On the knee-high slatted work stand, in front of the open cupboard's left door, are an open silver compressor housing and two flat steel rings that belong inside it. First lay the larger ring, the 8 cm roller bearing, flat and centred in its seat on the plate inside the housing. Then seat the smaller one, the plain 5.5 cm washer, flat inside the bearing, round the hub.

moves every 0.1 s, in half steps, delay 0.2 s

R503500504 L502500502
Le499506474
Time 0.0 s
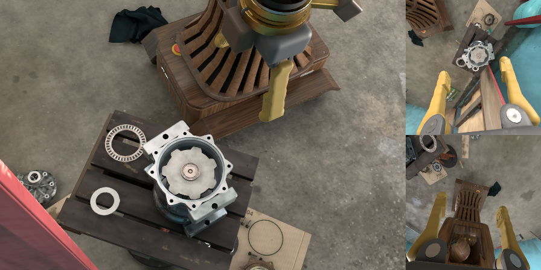C565 R469622410500600500455500589100e469576486 L521615325500600500545500411100e546549398

Le527496460
Le554488447
L504498501e566488437
Le568494431
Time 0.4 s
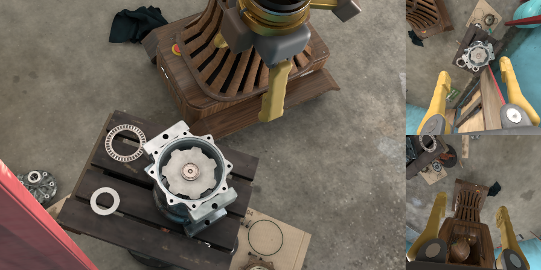C565 R469622410500600500455500589100e469576486 L521615325500600500545500411100e548548397

Le567502427
Le562510421
L502498502500500500460e558518420
L498504502496512497460e528522434
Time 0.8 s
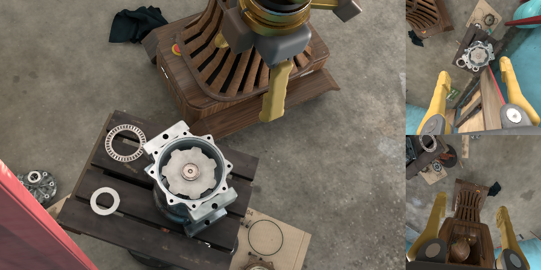C565 R469622410500600500455500589100e468576486 L521615325500600500545500411100e563544389

L494514501493524493460
L488528502488540487460
R502498502 L482538500486550484460
L476548499483558480471
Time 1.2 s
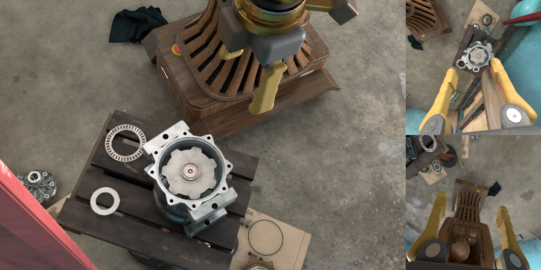C565 R469622410500600500455500589100e469577486 L520617325503600498538497408059e574545381

L472558500481564478500
L466564500479570477500
L464570501477574477500
L460572501477578475500
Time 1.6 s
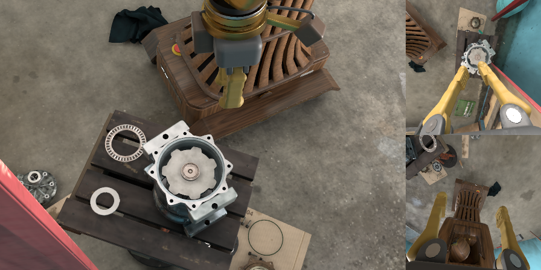C565 R469622410500600500455500589100e469577486 L515625324512598486505485401020e569546380

L458572503477580475500
L452570506476582473500
L449566511474584473500
L444562515474584473500
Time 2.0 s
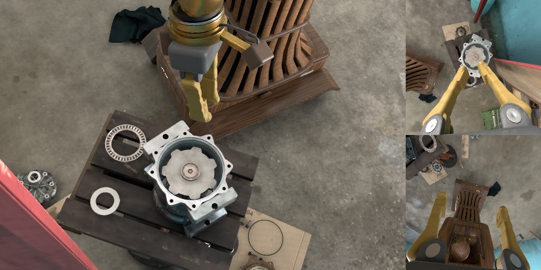C565 R469622410500600500455500589100e469577486 L508637324515593467459476412020e559548382

L442556520474584473500
L437550526476584473500
L433546531476582473500e416540533
L430540535477578475500e421542530
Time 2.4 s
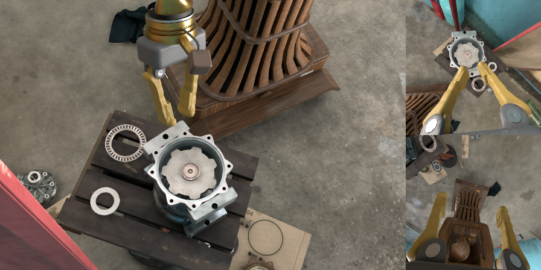C565 R469622410500600500455500589100e469577486 L499648326509585448419475446020e547551388

L430540537479574477500e425544530
L434544537479570479500e424550536
L440552536481564478500e424558534
L452562531483558480500e430562517
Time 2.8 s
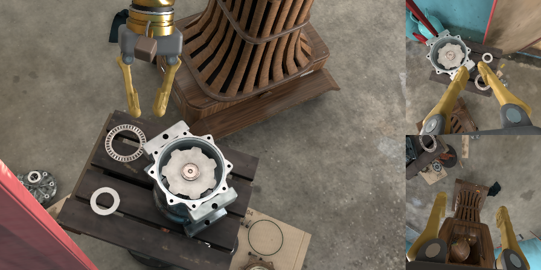C565 R469622410500600500455500589100e469576486 L487655332495577436402485490020e536555396

L461570527486552484500e438564490
L472578520491538489500e448564456
L480582515493526493500e454568439
L489586509e452574442
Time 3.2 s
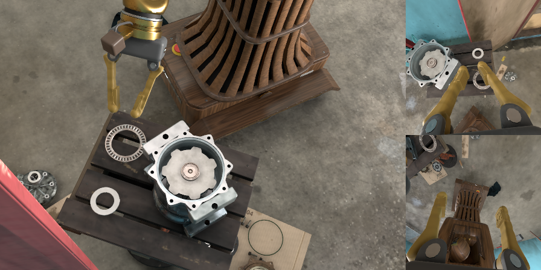C565 R469622410500600500455500589100e469577486 L478666336482572433403498523020e526562403

L497586504
L501584504
L504580501
L506572501
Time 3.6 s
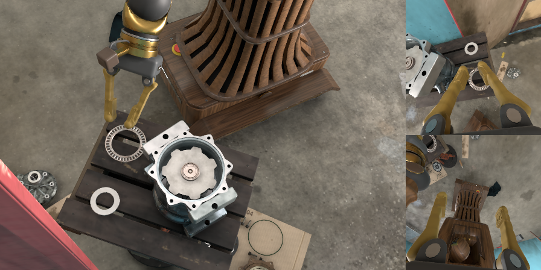C565 R469622410500600500455500589100e469576486 L475680338479571433405501531020e520571395

L506562499
L504550501
L504540501
L504526501
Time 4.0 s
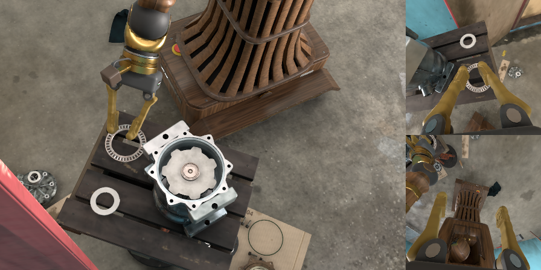C565 R469622410500600500455500589100e469576486 L476692338479571433405500531020e515581392

hold
hold
hold
hold
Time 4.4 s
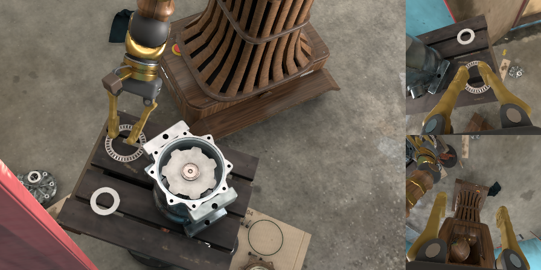C565 R469622410500600500455500589100e469576486 L476697338478571433405500531020e512586391

hold
hold
hold
hold
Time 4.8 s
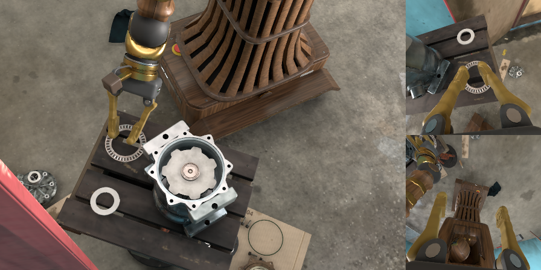C565 R469622410500600500455500589100e469576486 L475697338478571433405500531020e512586390

L508498501
L508496501
hold
hold
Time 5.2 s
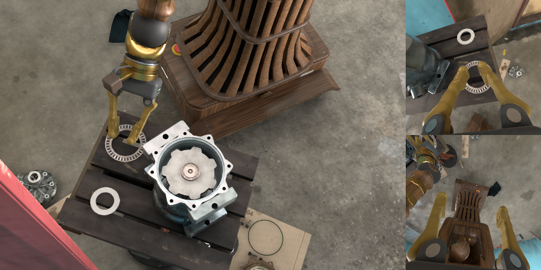C565 R469622410500600500455500589100e469576486 L476696338478571433405500531020e513585390

hold
L506510503
L507520507
L509532511
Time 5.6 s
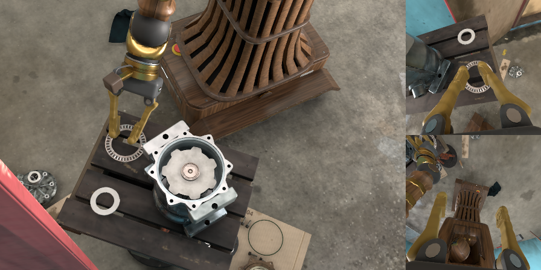C565 R469622410500600500455500589100e469576486 L476696338478571433405500531020e513585390

L508534511
L507532507
L507526505
L509518511
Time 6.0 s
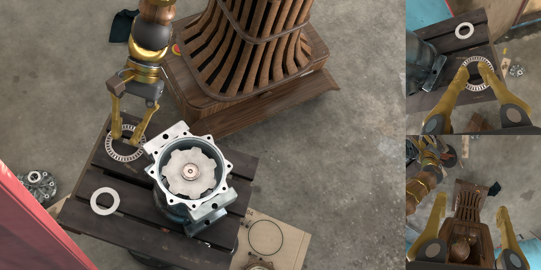C565 R469622410500600500455500589100e469576486 L476701339478571433405500531020e511589390

L511508519
L514502526
L514500526
L511500519
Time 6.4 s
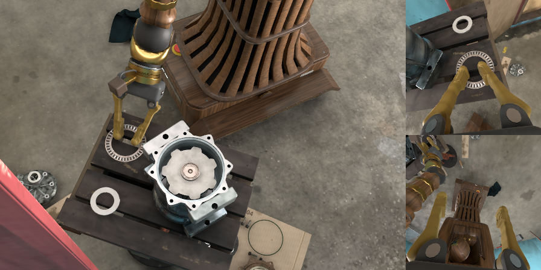C565 R469622410500600500455500589100e469576486 L477704341478571433405500531020e510592390

L505500507e497516492
L501500490
L497502476
L496504472
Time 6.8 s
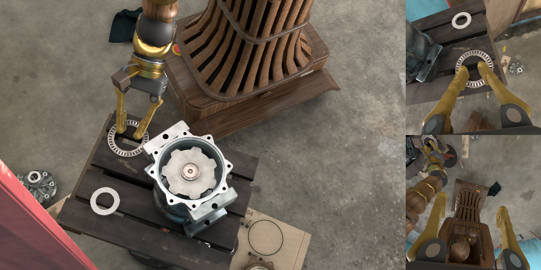C565 R469622410500600500455500589100e469576486 L478704344478571433405500531020e510591392

L497506478
L500506488
hold
hold
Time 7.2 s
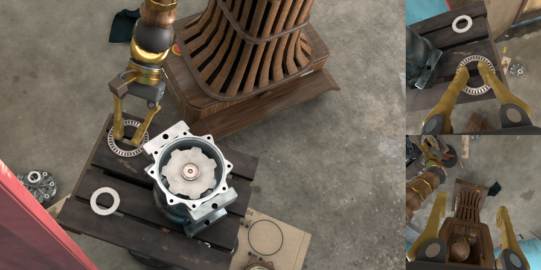C565 R470622410500600500455500589100e469577486 L477705341478571433405500531020e510592389

hold
hold
hold
hold
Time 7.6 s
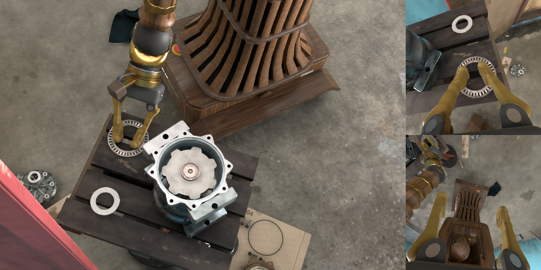C565 R469622410500600500455500589100e469577486 L477705340479571433405500531020e510593389

L504498501500500502511
hold
hold
hold
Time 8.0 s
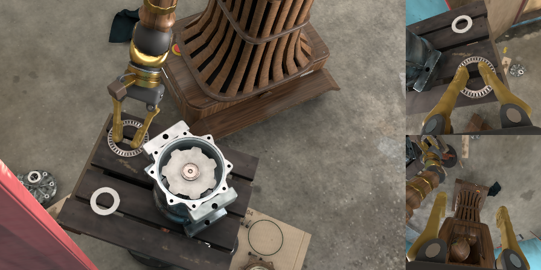C565 R469622410500600500455500589100e469577486 L477705340478571433405500531026e510593389

hold
hold
hold
hold
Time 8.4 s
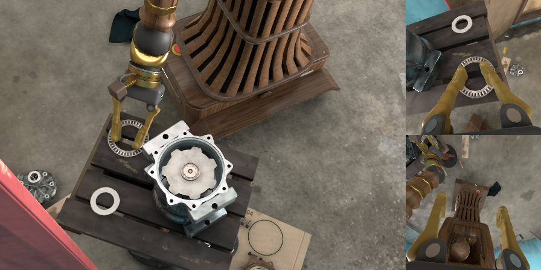C565 R469622410500600500455500589100e469577486 L477705340478571433405500531028e510593388

L504484501
L504466501
L504440501
L506420499
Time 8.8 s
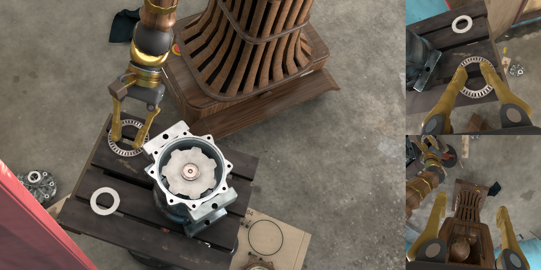C565 R469622410500600500455500589100e469577486 L477705340478571433405500531028e510593388

L506400499
L508384499
L508374497e541420533
L511370494e546422530
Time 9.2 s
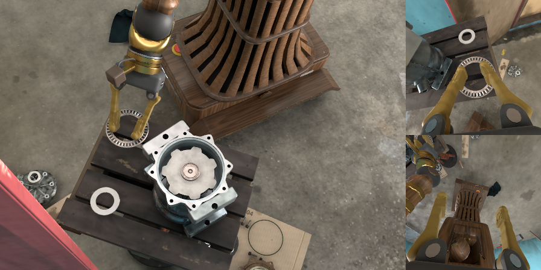C565 R469622410500600500455500589100e469577486 L477691340478571433405499531028e514582391

L522376483500500498500e551430518
L540392469
L563426445
L583462427
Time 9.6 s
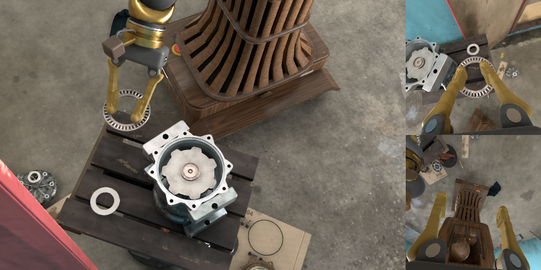C565 R469622410500600500455500589100e469576486 L478670338478571433405500531028e523566397

L594490415
L598504413
L594508417
L585508426
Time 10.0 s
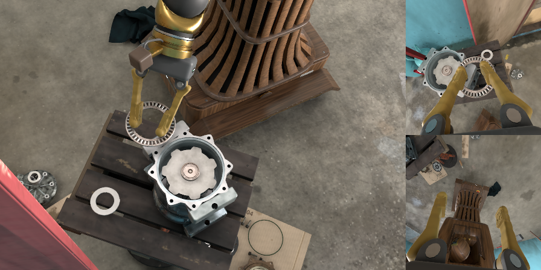C565 R469622410500600500455500589100e469577486 L491663327478571433405500532028e534558391

L569506441
L553504457
L533502474498500500500
hold
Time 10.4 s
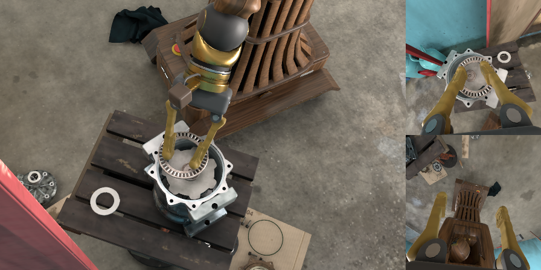C565 R469622410500600500455500589100e469576486 L504665315478571433405500531028e546557375

hold
hold
hold
hold
hold
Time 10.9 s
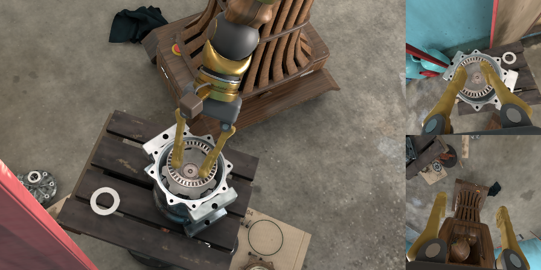C565 R469622410500600500455500589100e469576486 L506665312478571433405500532028e549558371

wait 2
L504512501
L504524503
L504534503
L504534503
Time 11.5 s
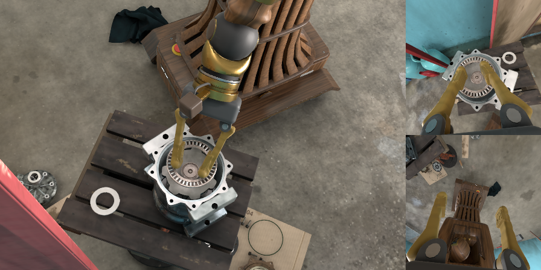C565 R469622410500600500455500589100e469576486 L506666312478571433405500531028e549558371

L504528501
L504522501
L504512499
L504506501
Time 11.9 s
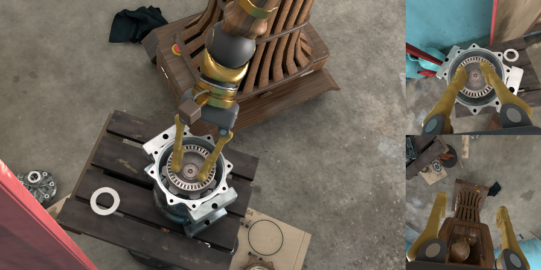C565 R469622410500600500455500589100e469576486 L506672313478571433405500531028e547562367

hold
hold
hold
hold
hold
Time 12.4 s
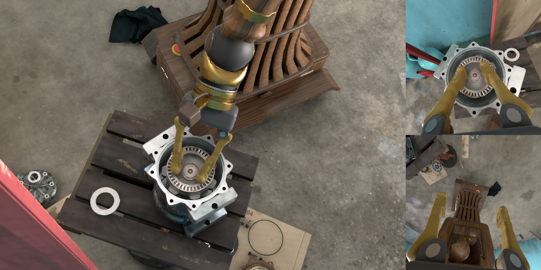C565 R469622410500600500455500589100e469576486 L506673313478571433405500531028e547563366

L504498499500500500490
L504498499500500500490
L502498502500500500497
hold
hold
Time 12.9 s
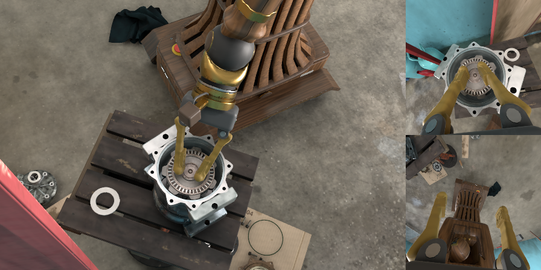C565 R469622410500600500455500589100e469576486 L506673313478571433405500531018e547563366

hold
L502482500500500500523
L496464497500498500500
L474450489500486500500
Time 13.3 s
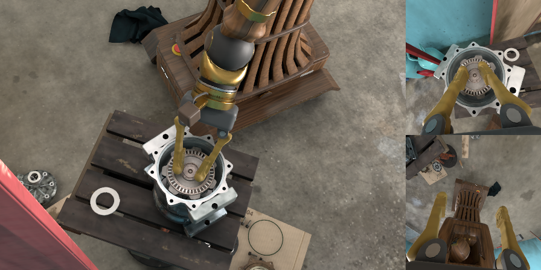C565 R469622410500600500455500589100e469576486 L506673313478571433405500531024e547563366

L451452482500476498500
L422466478500470500500e372538601
L398478477498474502500e387560563
L384490475498476502500
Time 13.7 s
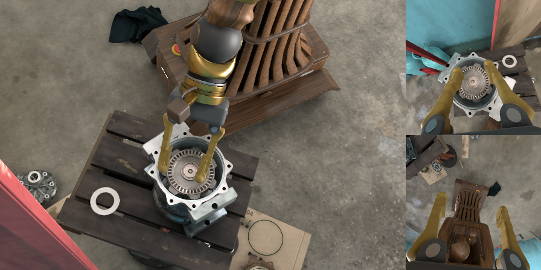C565 R469622410500600500455500589100e469576486 L501666310484571431403501523044e542560374

L382500473500476502500
L390520474502474500500
L404546476502474502500
L433578482502476500500
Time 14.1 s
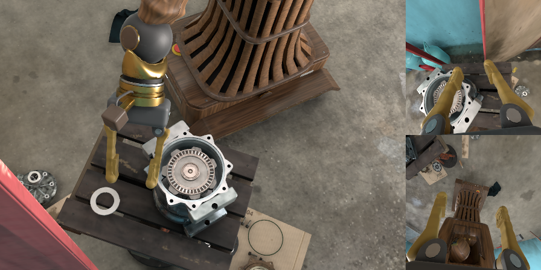C565 R469622410500600500455500589100e469576486 L481664305493570429400500509044e528568382

L462606491500478500500
L492618497500482500500
L504616501
L508598501498494502500
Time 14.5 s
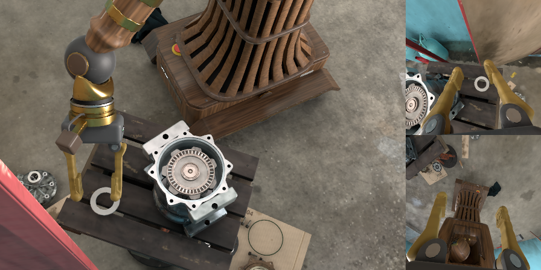C565 R469622410500600500455500589100e469576486 L469677302504571430400501496044e520585375

L508578501
L506550501
L506526503
hold
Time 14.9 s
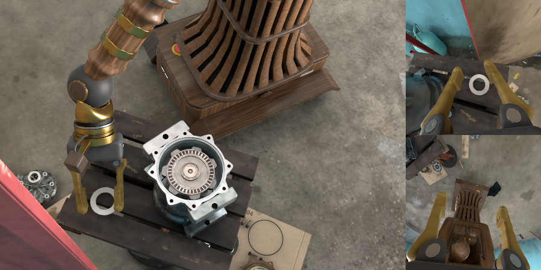C565 R469622410500600500455500589100e469576486 L469693302506571430400500492044e514600374

hold
hold
hold
hold
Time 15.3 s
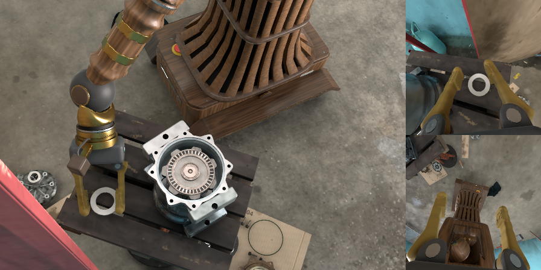C565 R469622410500600500455500589100e469576486 L470695302506571429400500492044e513602374

hold
hold
hold
L503496504
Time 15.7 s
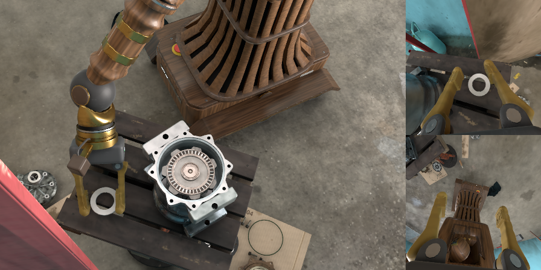C565 R469622410500600500455500589100e469577486 L470695302506571429400500492044e513602374

hold
hold
L503498504
hold
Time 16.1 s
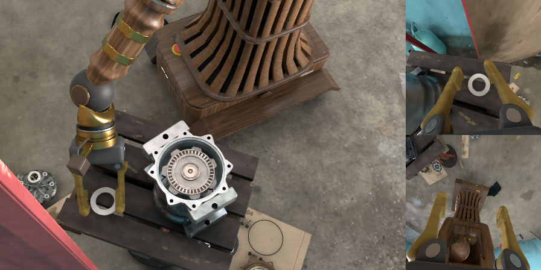C565 R469622410500600500455500589100e469577486 L469695302506571429400500492044e513602374

hold
L504510503500500500500
L504522501
L504532501
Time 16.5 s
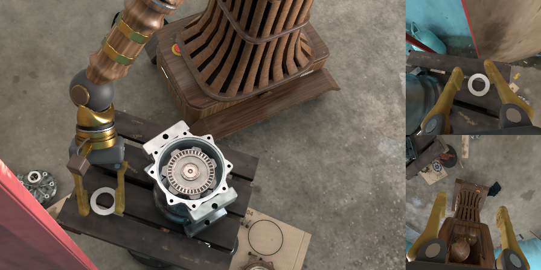C565 R469622410500600500455500589100e469577486 L469695302506571429400500492044e513602374

L504536501
L504532501
L504528503
L503518510
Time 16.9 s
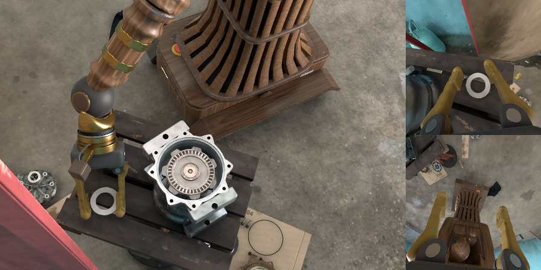C565 R469622410500600500455500589100e469577486 L469701302506571430400500491044e513607374

L502510518500502500500
L500502532500514500500e495512507
L499500542500528500500e490496517
L501498552500538500500
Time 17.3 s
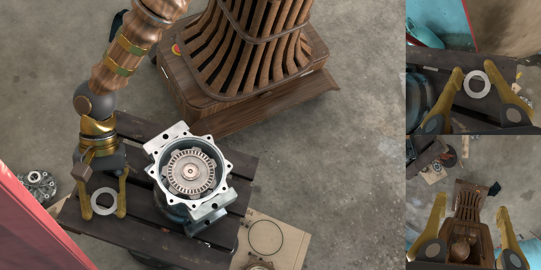C565 R469622410500600500455500589100e469577486 L469704303506571430400500492044e512610374

L501500554500540500500
L503500552500538500500
L506500550500534500500e480504551
L510500543500530500500e489504528
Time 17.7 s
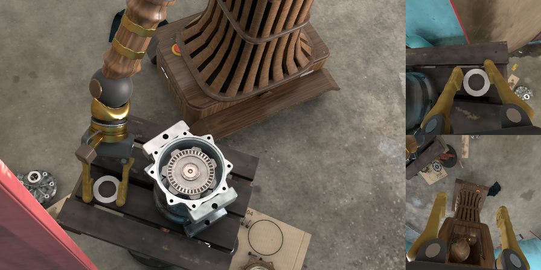C565 R469622410500600500455500589100e469576486 L469704310492571430401500512044e510604381

L511500537500524500500e499500504
L511500525500516500500e502504488
hold
hold
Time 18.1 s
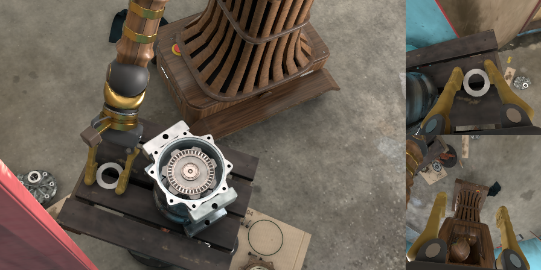C565 R469622410500600500455500589100e469577486 L469704317480571432404501529044e507602390

hold
hold
hold
hold
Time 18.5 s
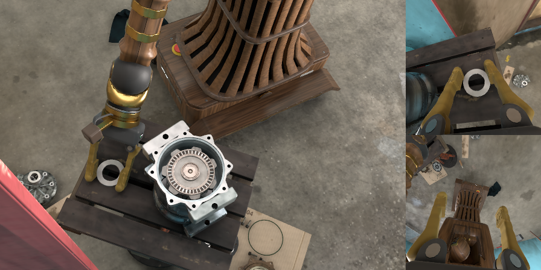C565 R469622410500600500455500589100e469576486 L468704318479571433405501531044e508600388

L510498501500500500518
L512496502
L513496506
L514496512
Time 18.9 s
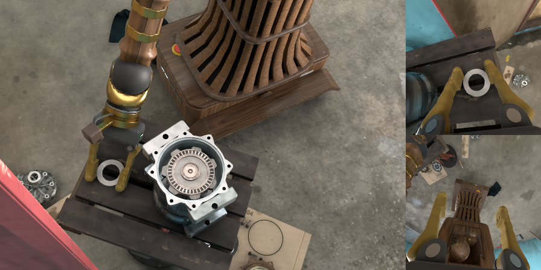C565 R469622410500600500455500589100e469576486 L469704318479571433405501531048e508600388

L514496518
L517500520
L516504516
L513508510
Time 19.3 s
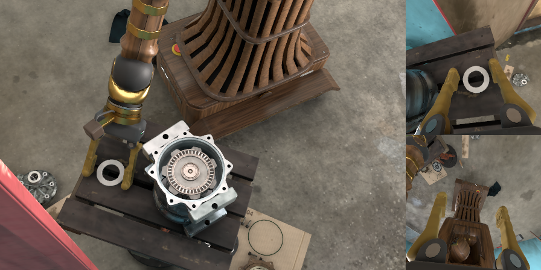C565 R469622410500600500455500589100e469576486 L469704320479571433405501531062e508599389

L511506507
hold
hold
L510500501
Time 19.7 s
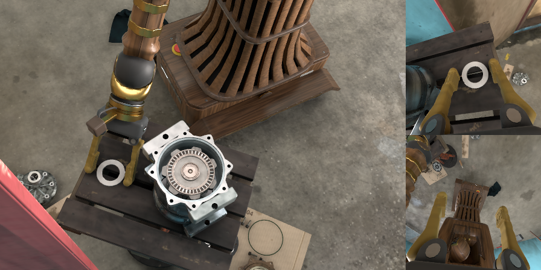C565 R469622410500600500455500589100e469576486 L470705322479571433405500531062e508599390

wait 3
L510500501500500500490
L510500501500500500490
L510500501500500500490
L512500500500500500495
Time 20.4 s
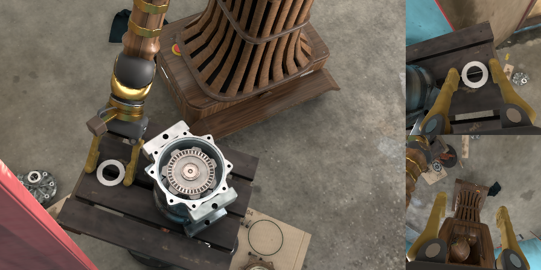C565 R469622410500600500455500589100e469576486 L470705322479571433405501531062e508599390

L510500501500500500492
L510500501
hold
L510500501500500500504
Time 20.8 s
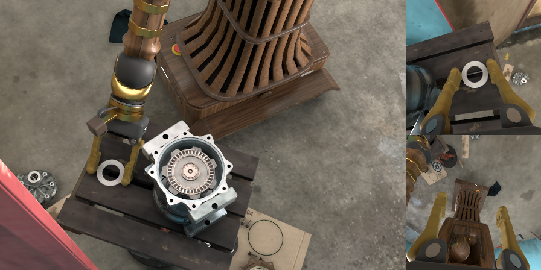C565 R469622410500600500455500589100e469576486 L470705322478571433405500531053e508599389

hold
hold
hold
hold
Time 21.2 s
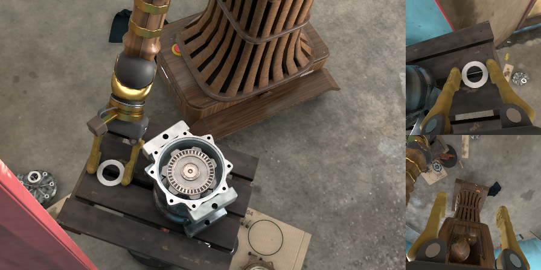C565 R469622410500600500455500589100e469576486 L470705322478571433405500531053e508599389

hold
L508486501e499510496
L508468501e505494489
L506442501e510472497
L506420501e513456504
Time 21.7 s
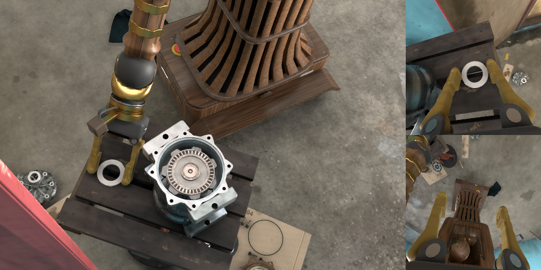C565 R469622410500600500455500589100e469576486 L470705322478571433405500531053e508599389

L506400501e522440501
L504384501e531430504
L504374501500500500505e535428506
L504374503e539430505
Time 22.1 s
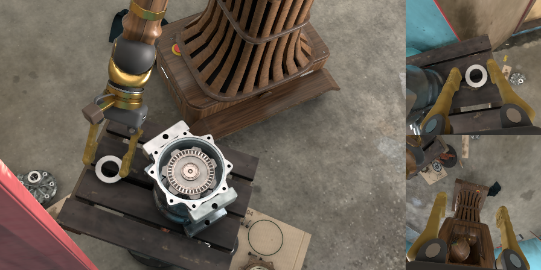C565 R469622410500600500455500589100e469576486 L469691322478571433405500531054e511589389

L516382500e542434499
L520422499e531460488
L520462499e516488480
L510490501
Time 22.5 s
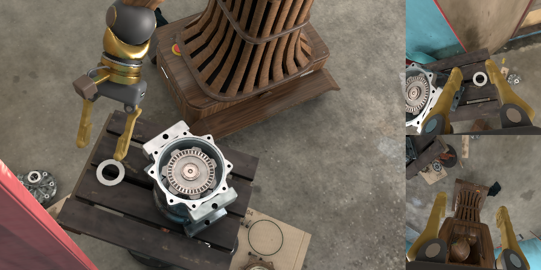C565 R469622410500600500455500589100e469576486 L470671322478571433405500531049e519573393

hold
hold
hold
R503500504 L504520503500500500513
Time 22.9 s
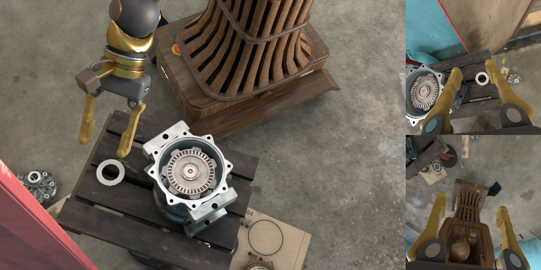C565 R469622410500600500455500589100e469577486 L471668321478571433405500531049e522569393

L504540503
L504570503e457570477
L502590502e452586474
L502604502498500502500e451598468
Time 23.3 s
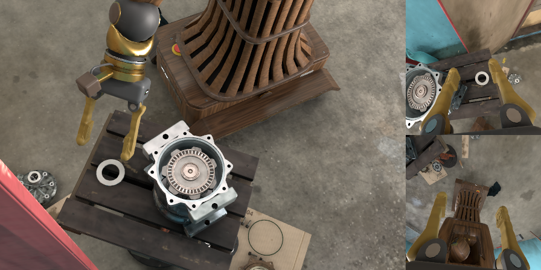C565 R469622410500600500455500589100e468576486 L471671321479571433405500531062e521571393

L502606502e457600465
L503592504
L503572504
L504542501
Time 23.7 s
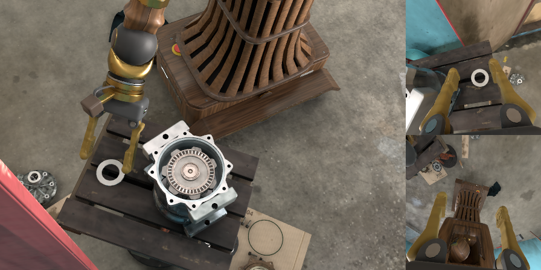C565 R469622410500600500455500589100e468577486 L470688321478571433405500531062e514582390

L506520501
hold
hold
hold
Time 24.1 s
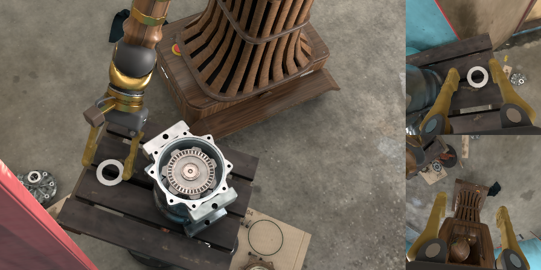C565 R469622410500600500455500589100e468576486 L470696321478571433405500531062e512590387

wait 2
L508510501
L508522501
L506534501
L506536501
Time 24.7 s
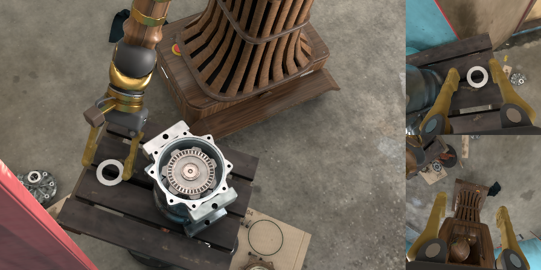C565 R469622410500600500455500589100e468577486 L470696322478571433405500531062e512590387

L506532501
L506528501
L506522501
L506518503
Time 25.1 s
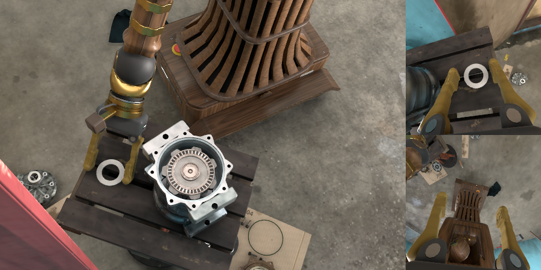C565 R469622410500600500455500589100e468577486 L470702322478571433405500531062e510595385

hold
L508504501
L508502501
hold
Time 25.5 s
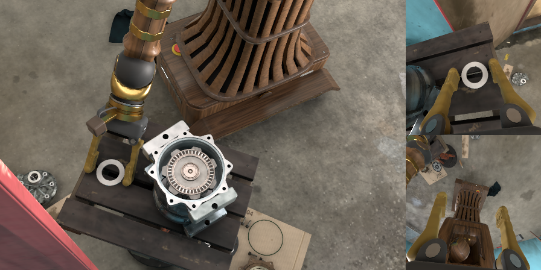C565 R469622410500600500455500589100e468577486 L469705322478571433405500531062e510598385

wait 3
L508500499500500500490
L508500499500500500490
L508500499500500500490
L506502499498500500495
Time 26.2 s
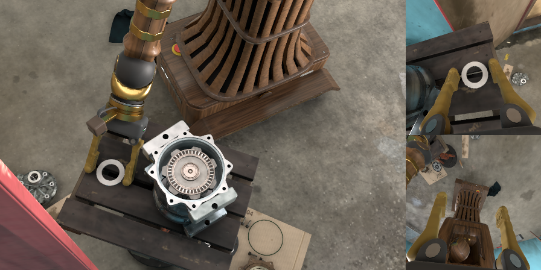C565 R469622411500600500455500589100e468577486 L470705322478571433405500531057e510598385

hold
L506502499498500500493
L506502499500500500504
hold
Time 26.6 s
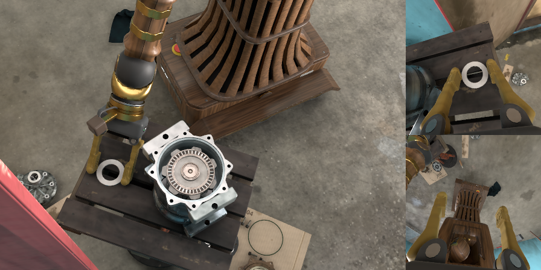C565 R469622411500600500455500589100e468577486 L470705322478570432405500531053e510598385

hold
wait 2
L506486499
L506470499
L506442501
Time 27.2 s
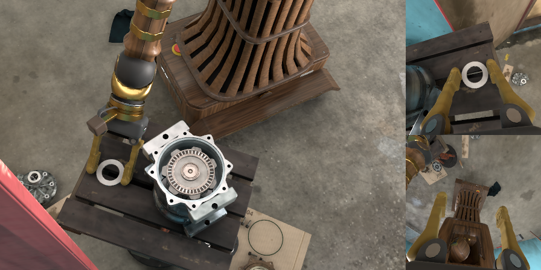C565 R469622411500600500455500589100e468577486 L470705322478570433405500531053e510598385

L506420503
L506400503e515444520
L506384501e521434523
L504374503e529430520
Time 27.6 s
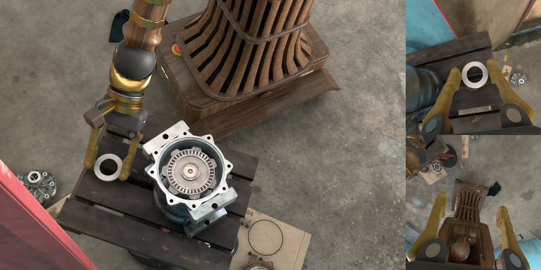C565 R469622410500600500455500589100e468577486 L469696322478570433405500531053e511592387

L506372503
L522378499
L545392492
L580426481e545448488
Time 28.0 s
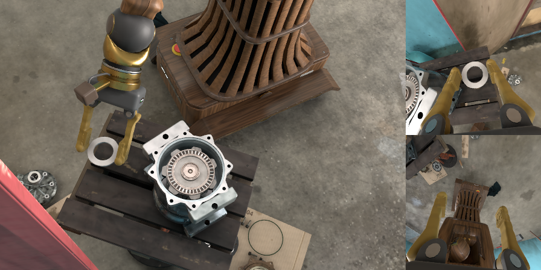C565 R469622410500600500455500589100e468577486 L469675322478571433405500531053e517577392

L608462474e543462470
L623490470e554470432
L627504469e568476404
L621510472e568486406
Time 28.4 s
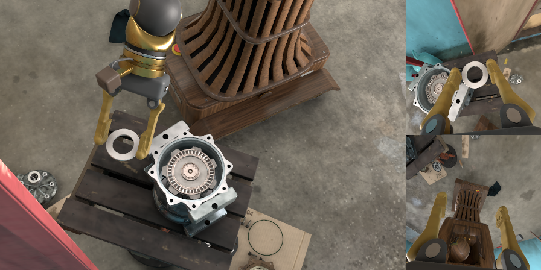C565 R469622411500600500455500589100e468577486 L481663319478570433405500532053e526565394

L610510476500500500500e558498420
L588508480
L569506487
L541502493
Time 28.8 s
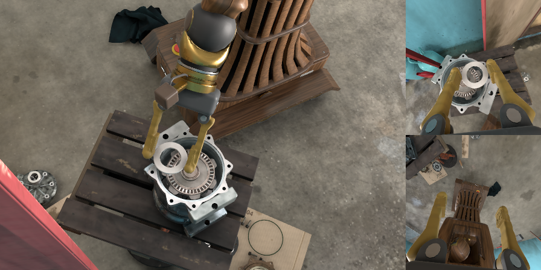C565 R469622410500600500455500589100e468577486 L500664314477570433405500532053e542559378

hold
hold
hold
hold
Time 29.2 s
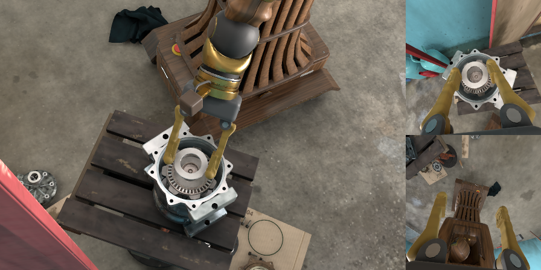C565 R469622410500600500455500589100e468576486 L506665313477570433405500532053e549558372

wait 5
L506500499
hold
L508500499
hold
hold
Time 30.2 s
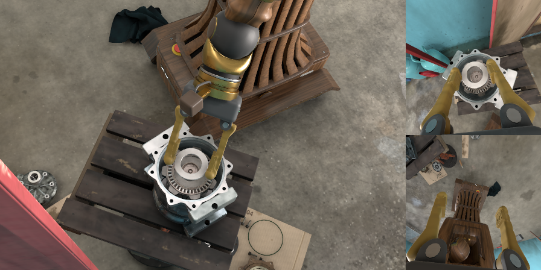C565 R469622410500600500455500589100e468576486 L506665313477570433405500532053e549558372

hold
L504510501
L506524501
L506534501
L506536499
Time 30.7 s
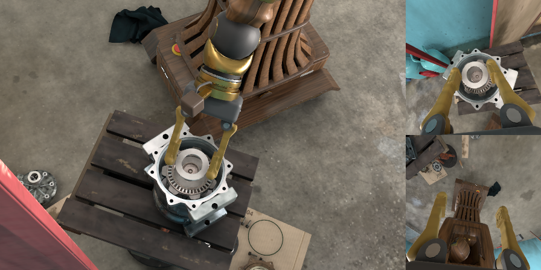C565 R469622410500600500455500589100e468576486 L507665313477570433405500532053e549558372

L504528501
L504522501
L504512501
hold
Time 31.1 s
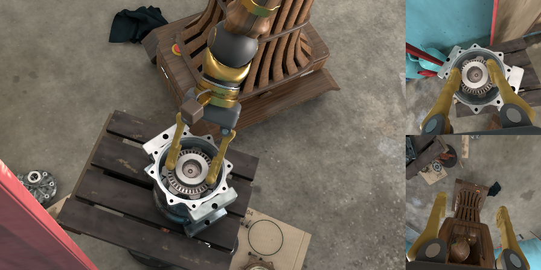C565 R469622410500600500455500589100e468576486 L507671313477570433405500532053e547562367

hold
hold
hold
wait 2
L502498500
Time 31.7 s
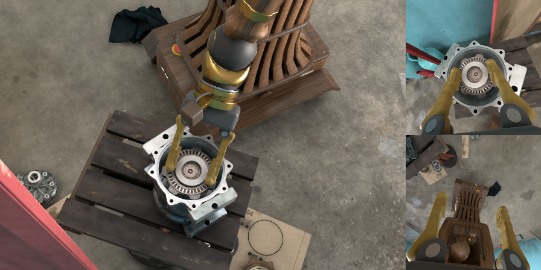C565 R469622410500600500455500589100e468576486 L507673313477570433405500532053e547563366

hold
hold
L502498502
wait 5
L504500499500500500510
L504500499500500500506
hold
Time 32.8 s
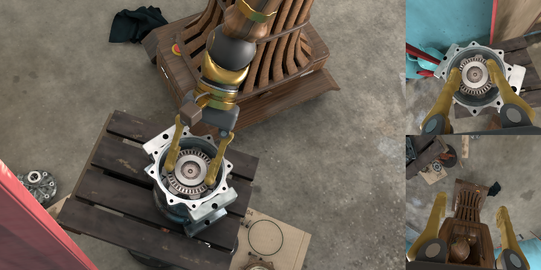C565 R469622410500600500455500589100e468576486 L507673313477570433405500532053e547563366

L504498501
hold
hold
hold
L504480499
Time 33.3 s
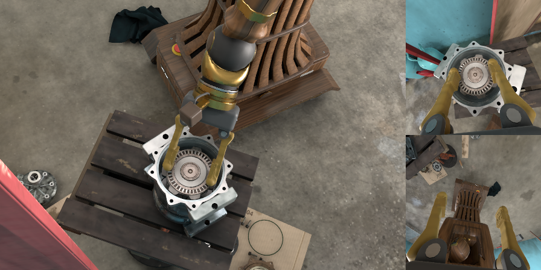C565 R469622410500600500455500589100e468576486 L507673313477570433405500532059e547563366

L504458501
L507426505
L508406513
L513396524
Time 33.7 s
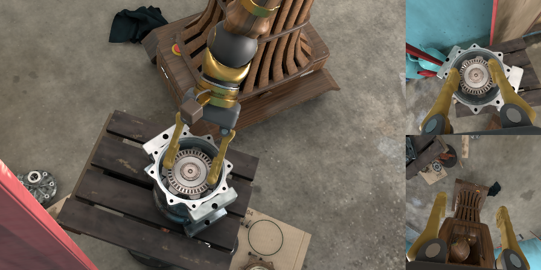C565 R469622410500600500455500589100e468576486 L507669313477570433405500532059e548561367

L517396534
L517410536
L514428530
L511458519
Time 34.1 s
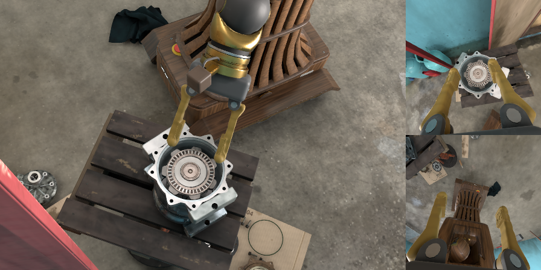C565 R469622410500600500455500589100e468576486 L508653317477570433405499532059e552551382

hold
hold
hold
hold
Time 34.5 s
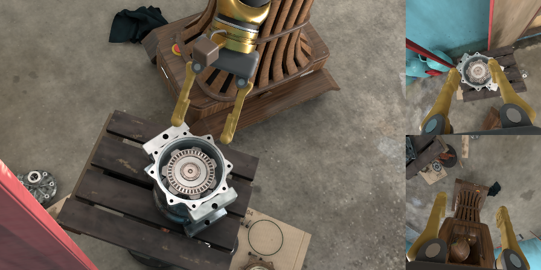C565 R469622410500600500455500589100e468577486 L509646320477570433405500532059e554546394

hold
hold
hold
L504498501
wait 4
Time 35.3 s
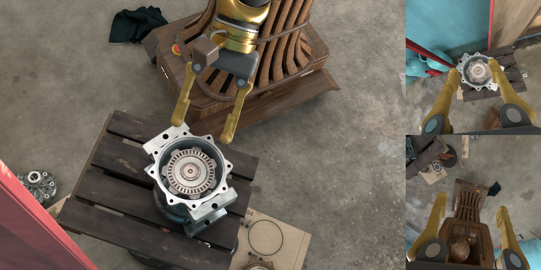C565 R469622410500600500455500589100e468576486 L509645320477570433405500532059e554546395

hold
hold
hold
hold
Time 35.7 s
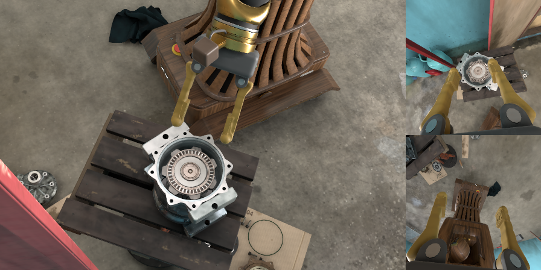C565 R469622410500600500455500589100e468576486 L509645320477570433405500532059e554546395

hold
hold
hold
hold
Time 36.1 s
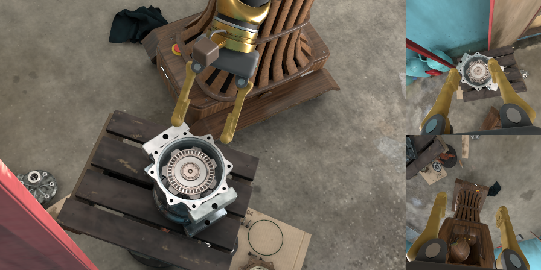C565 R469622410500600500455500589100e468576486 L509645320477570433405500532059e554546395

done
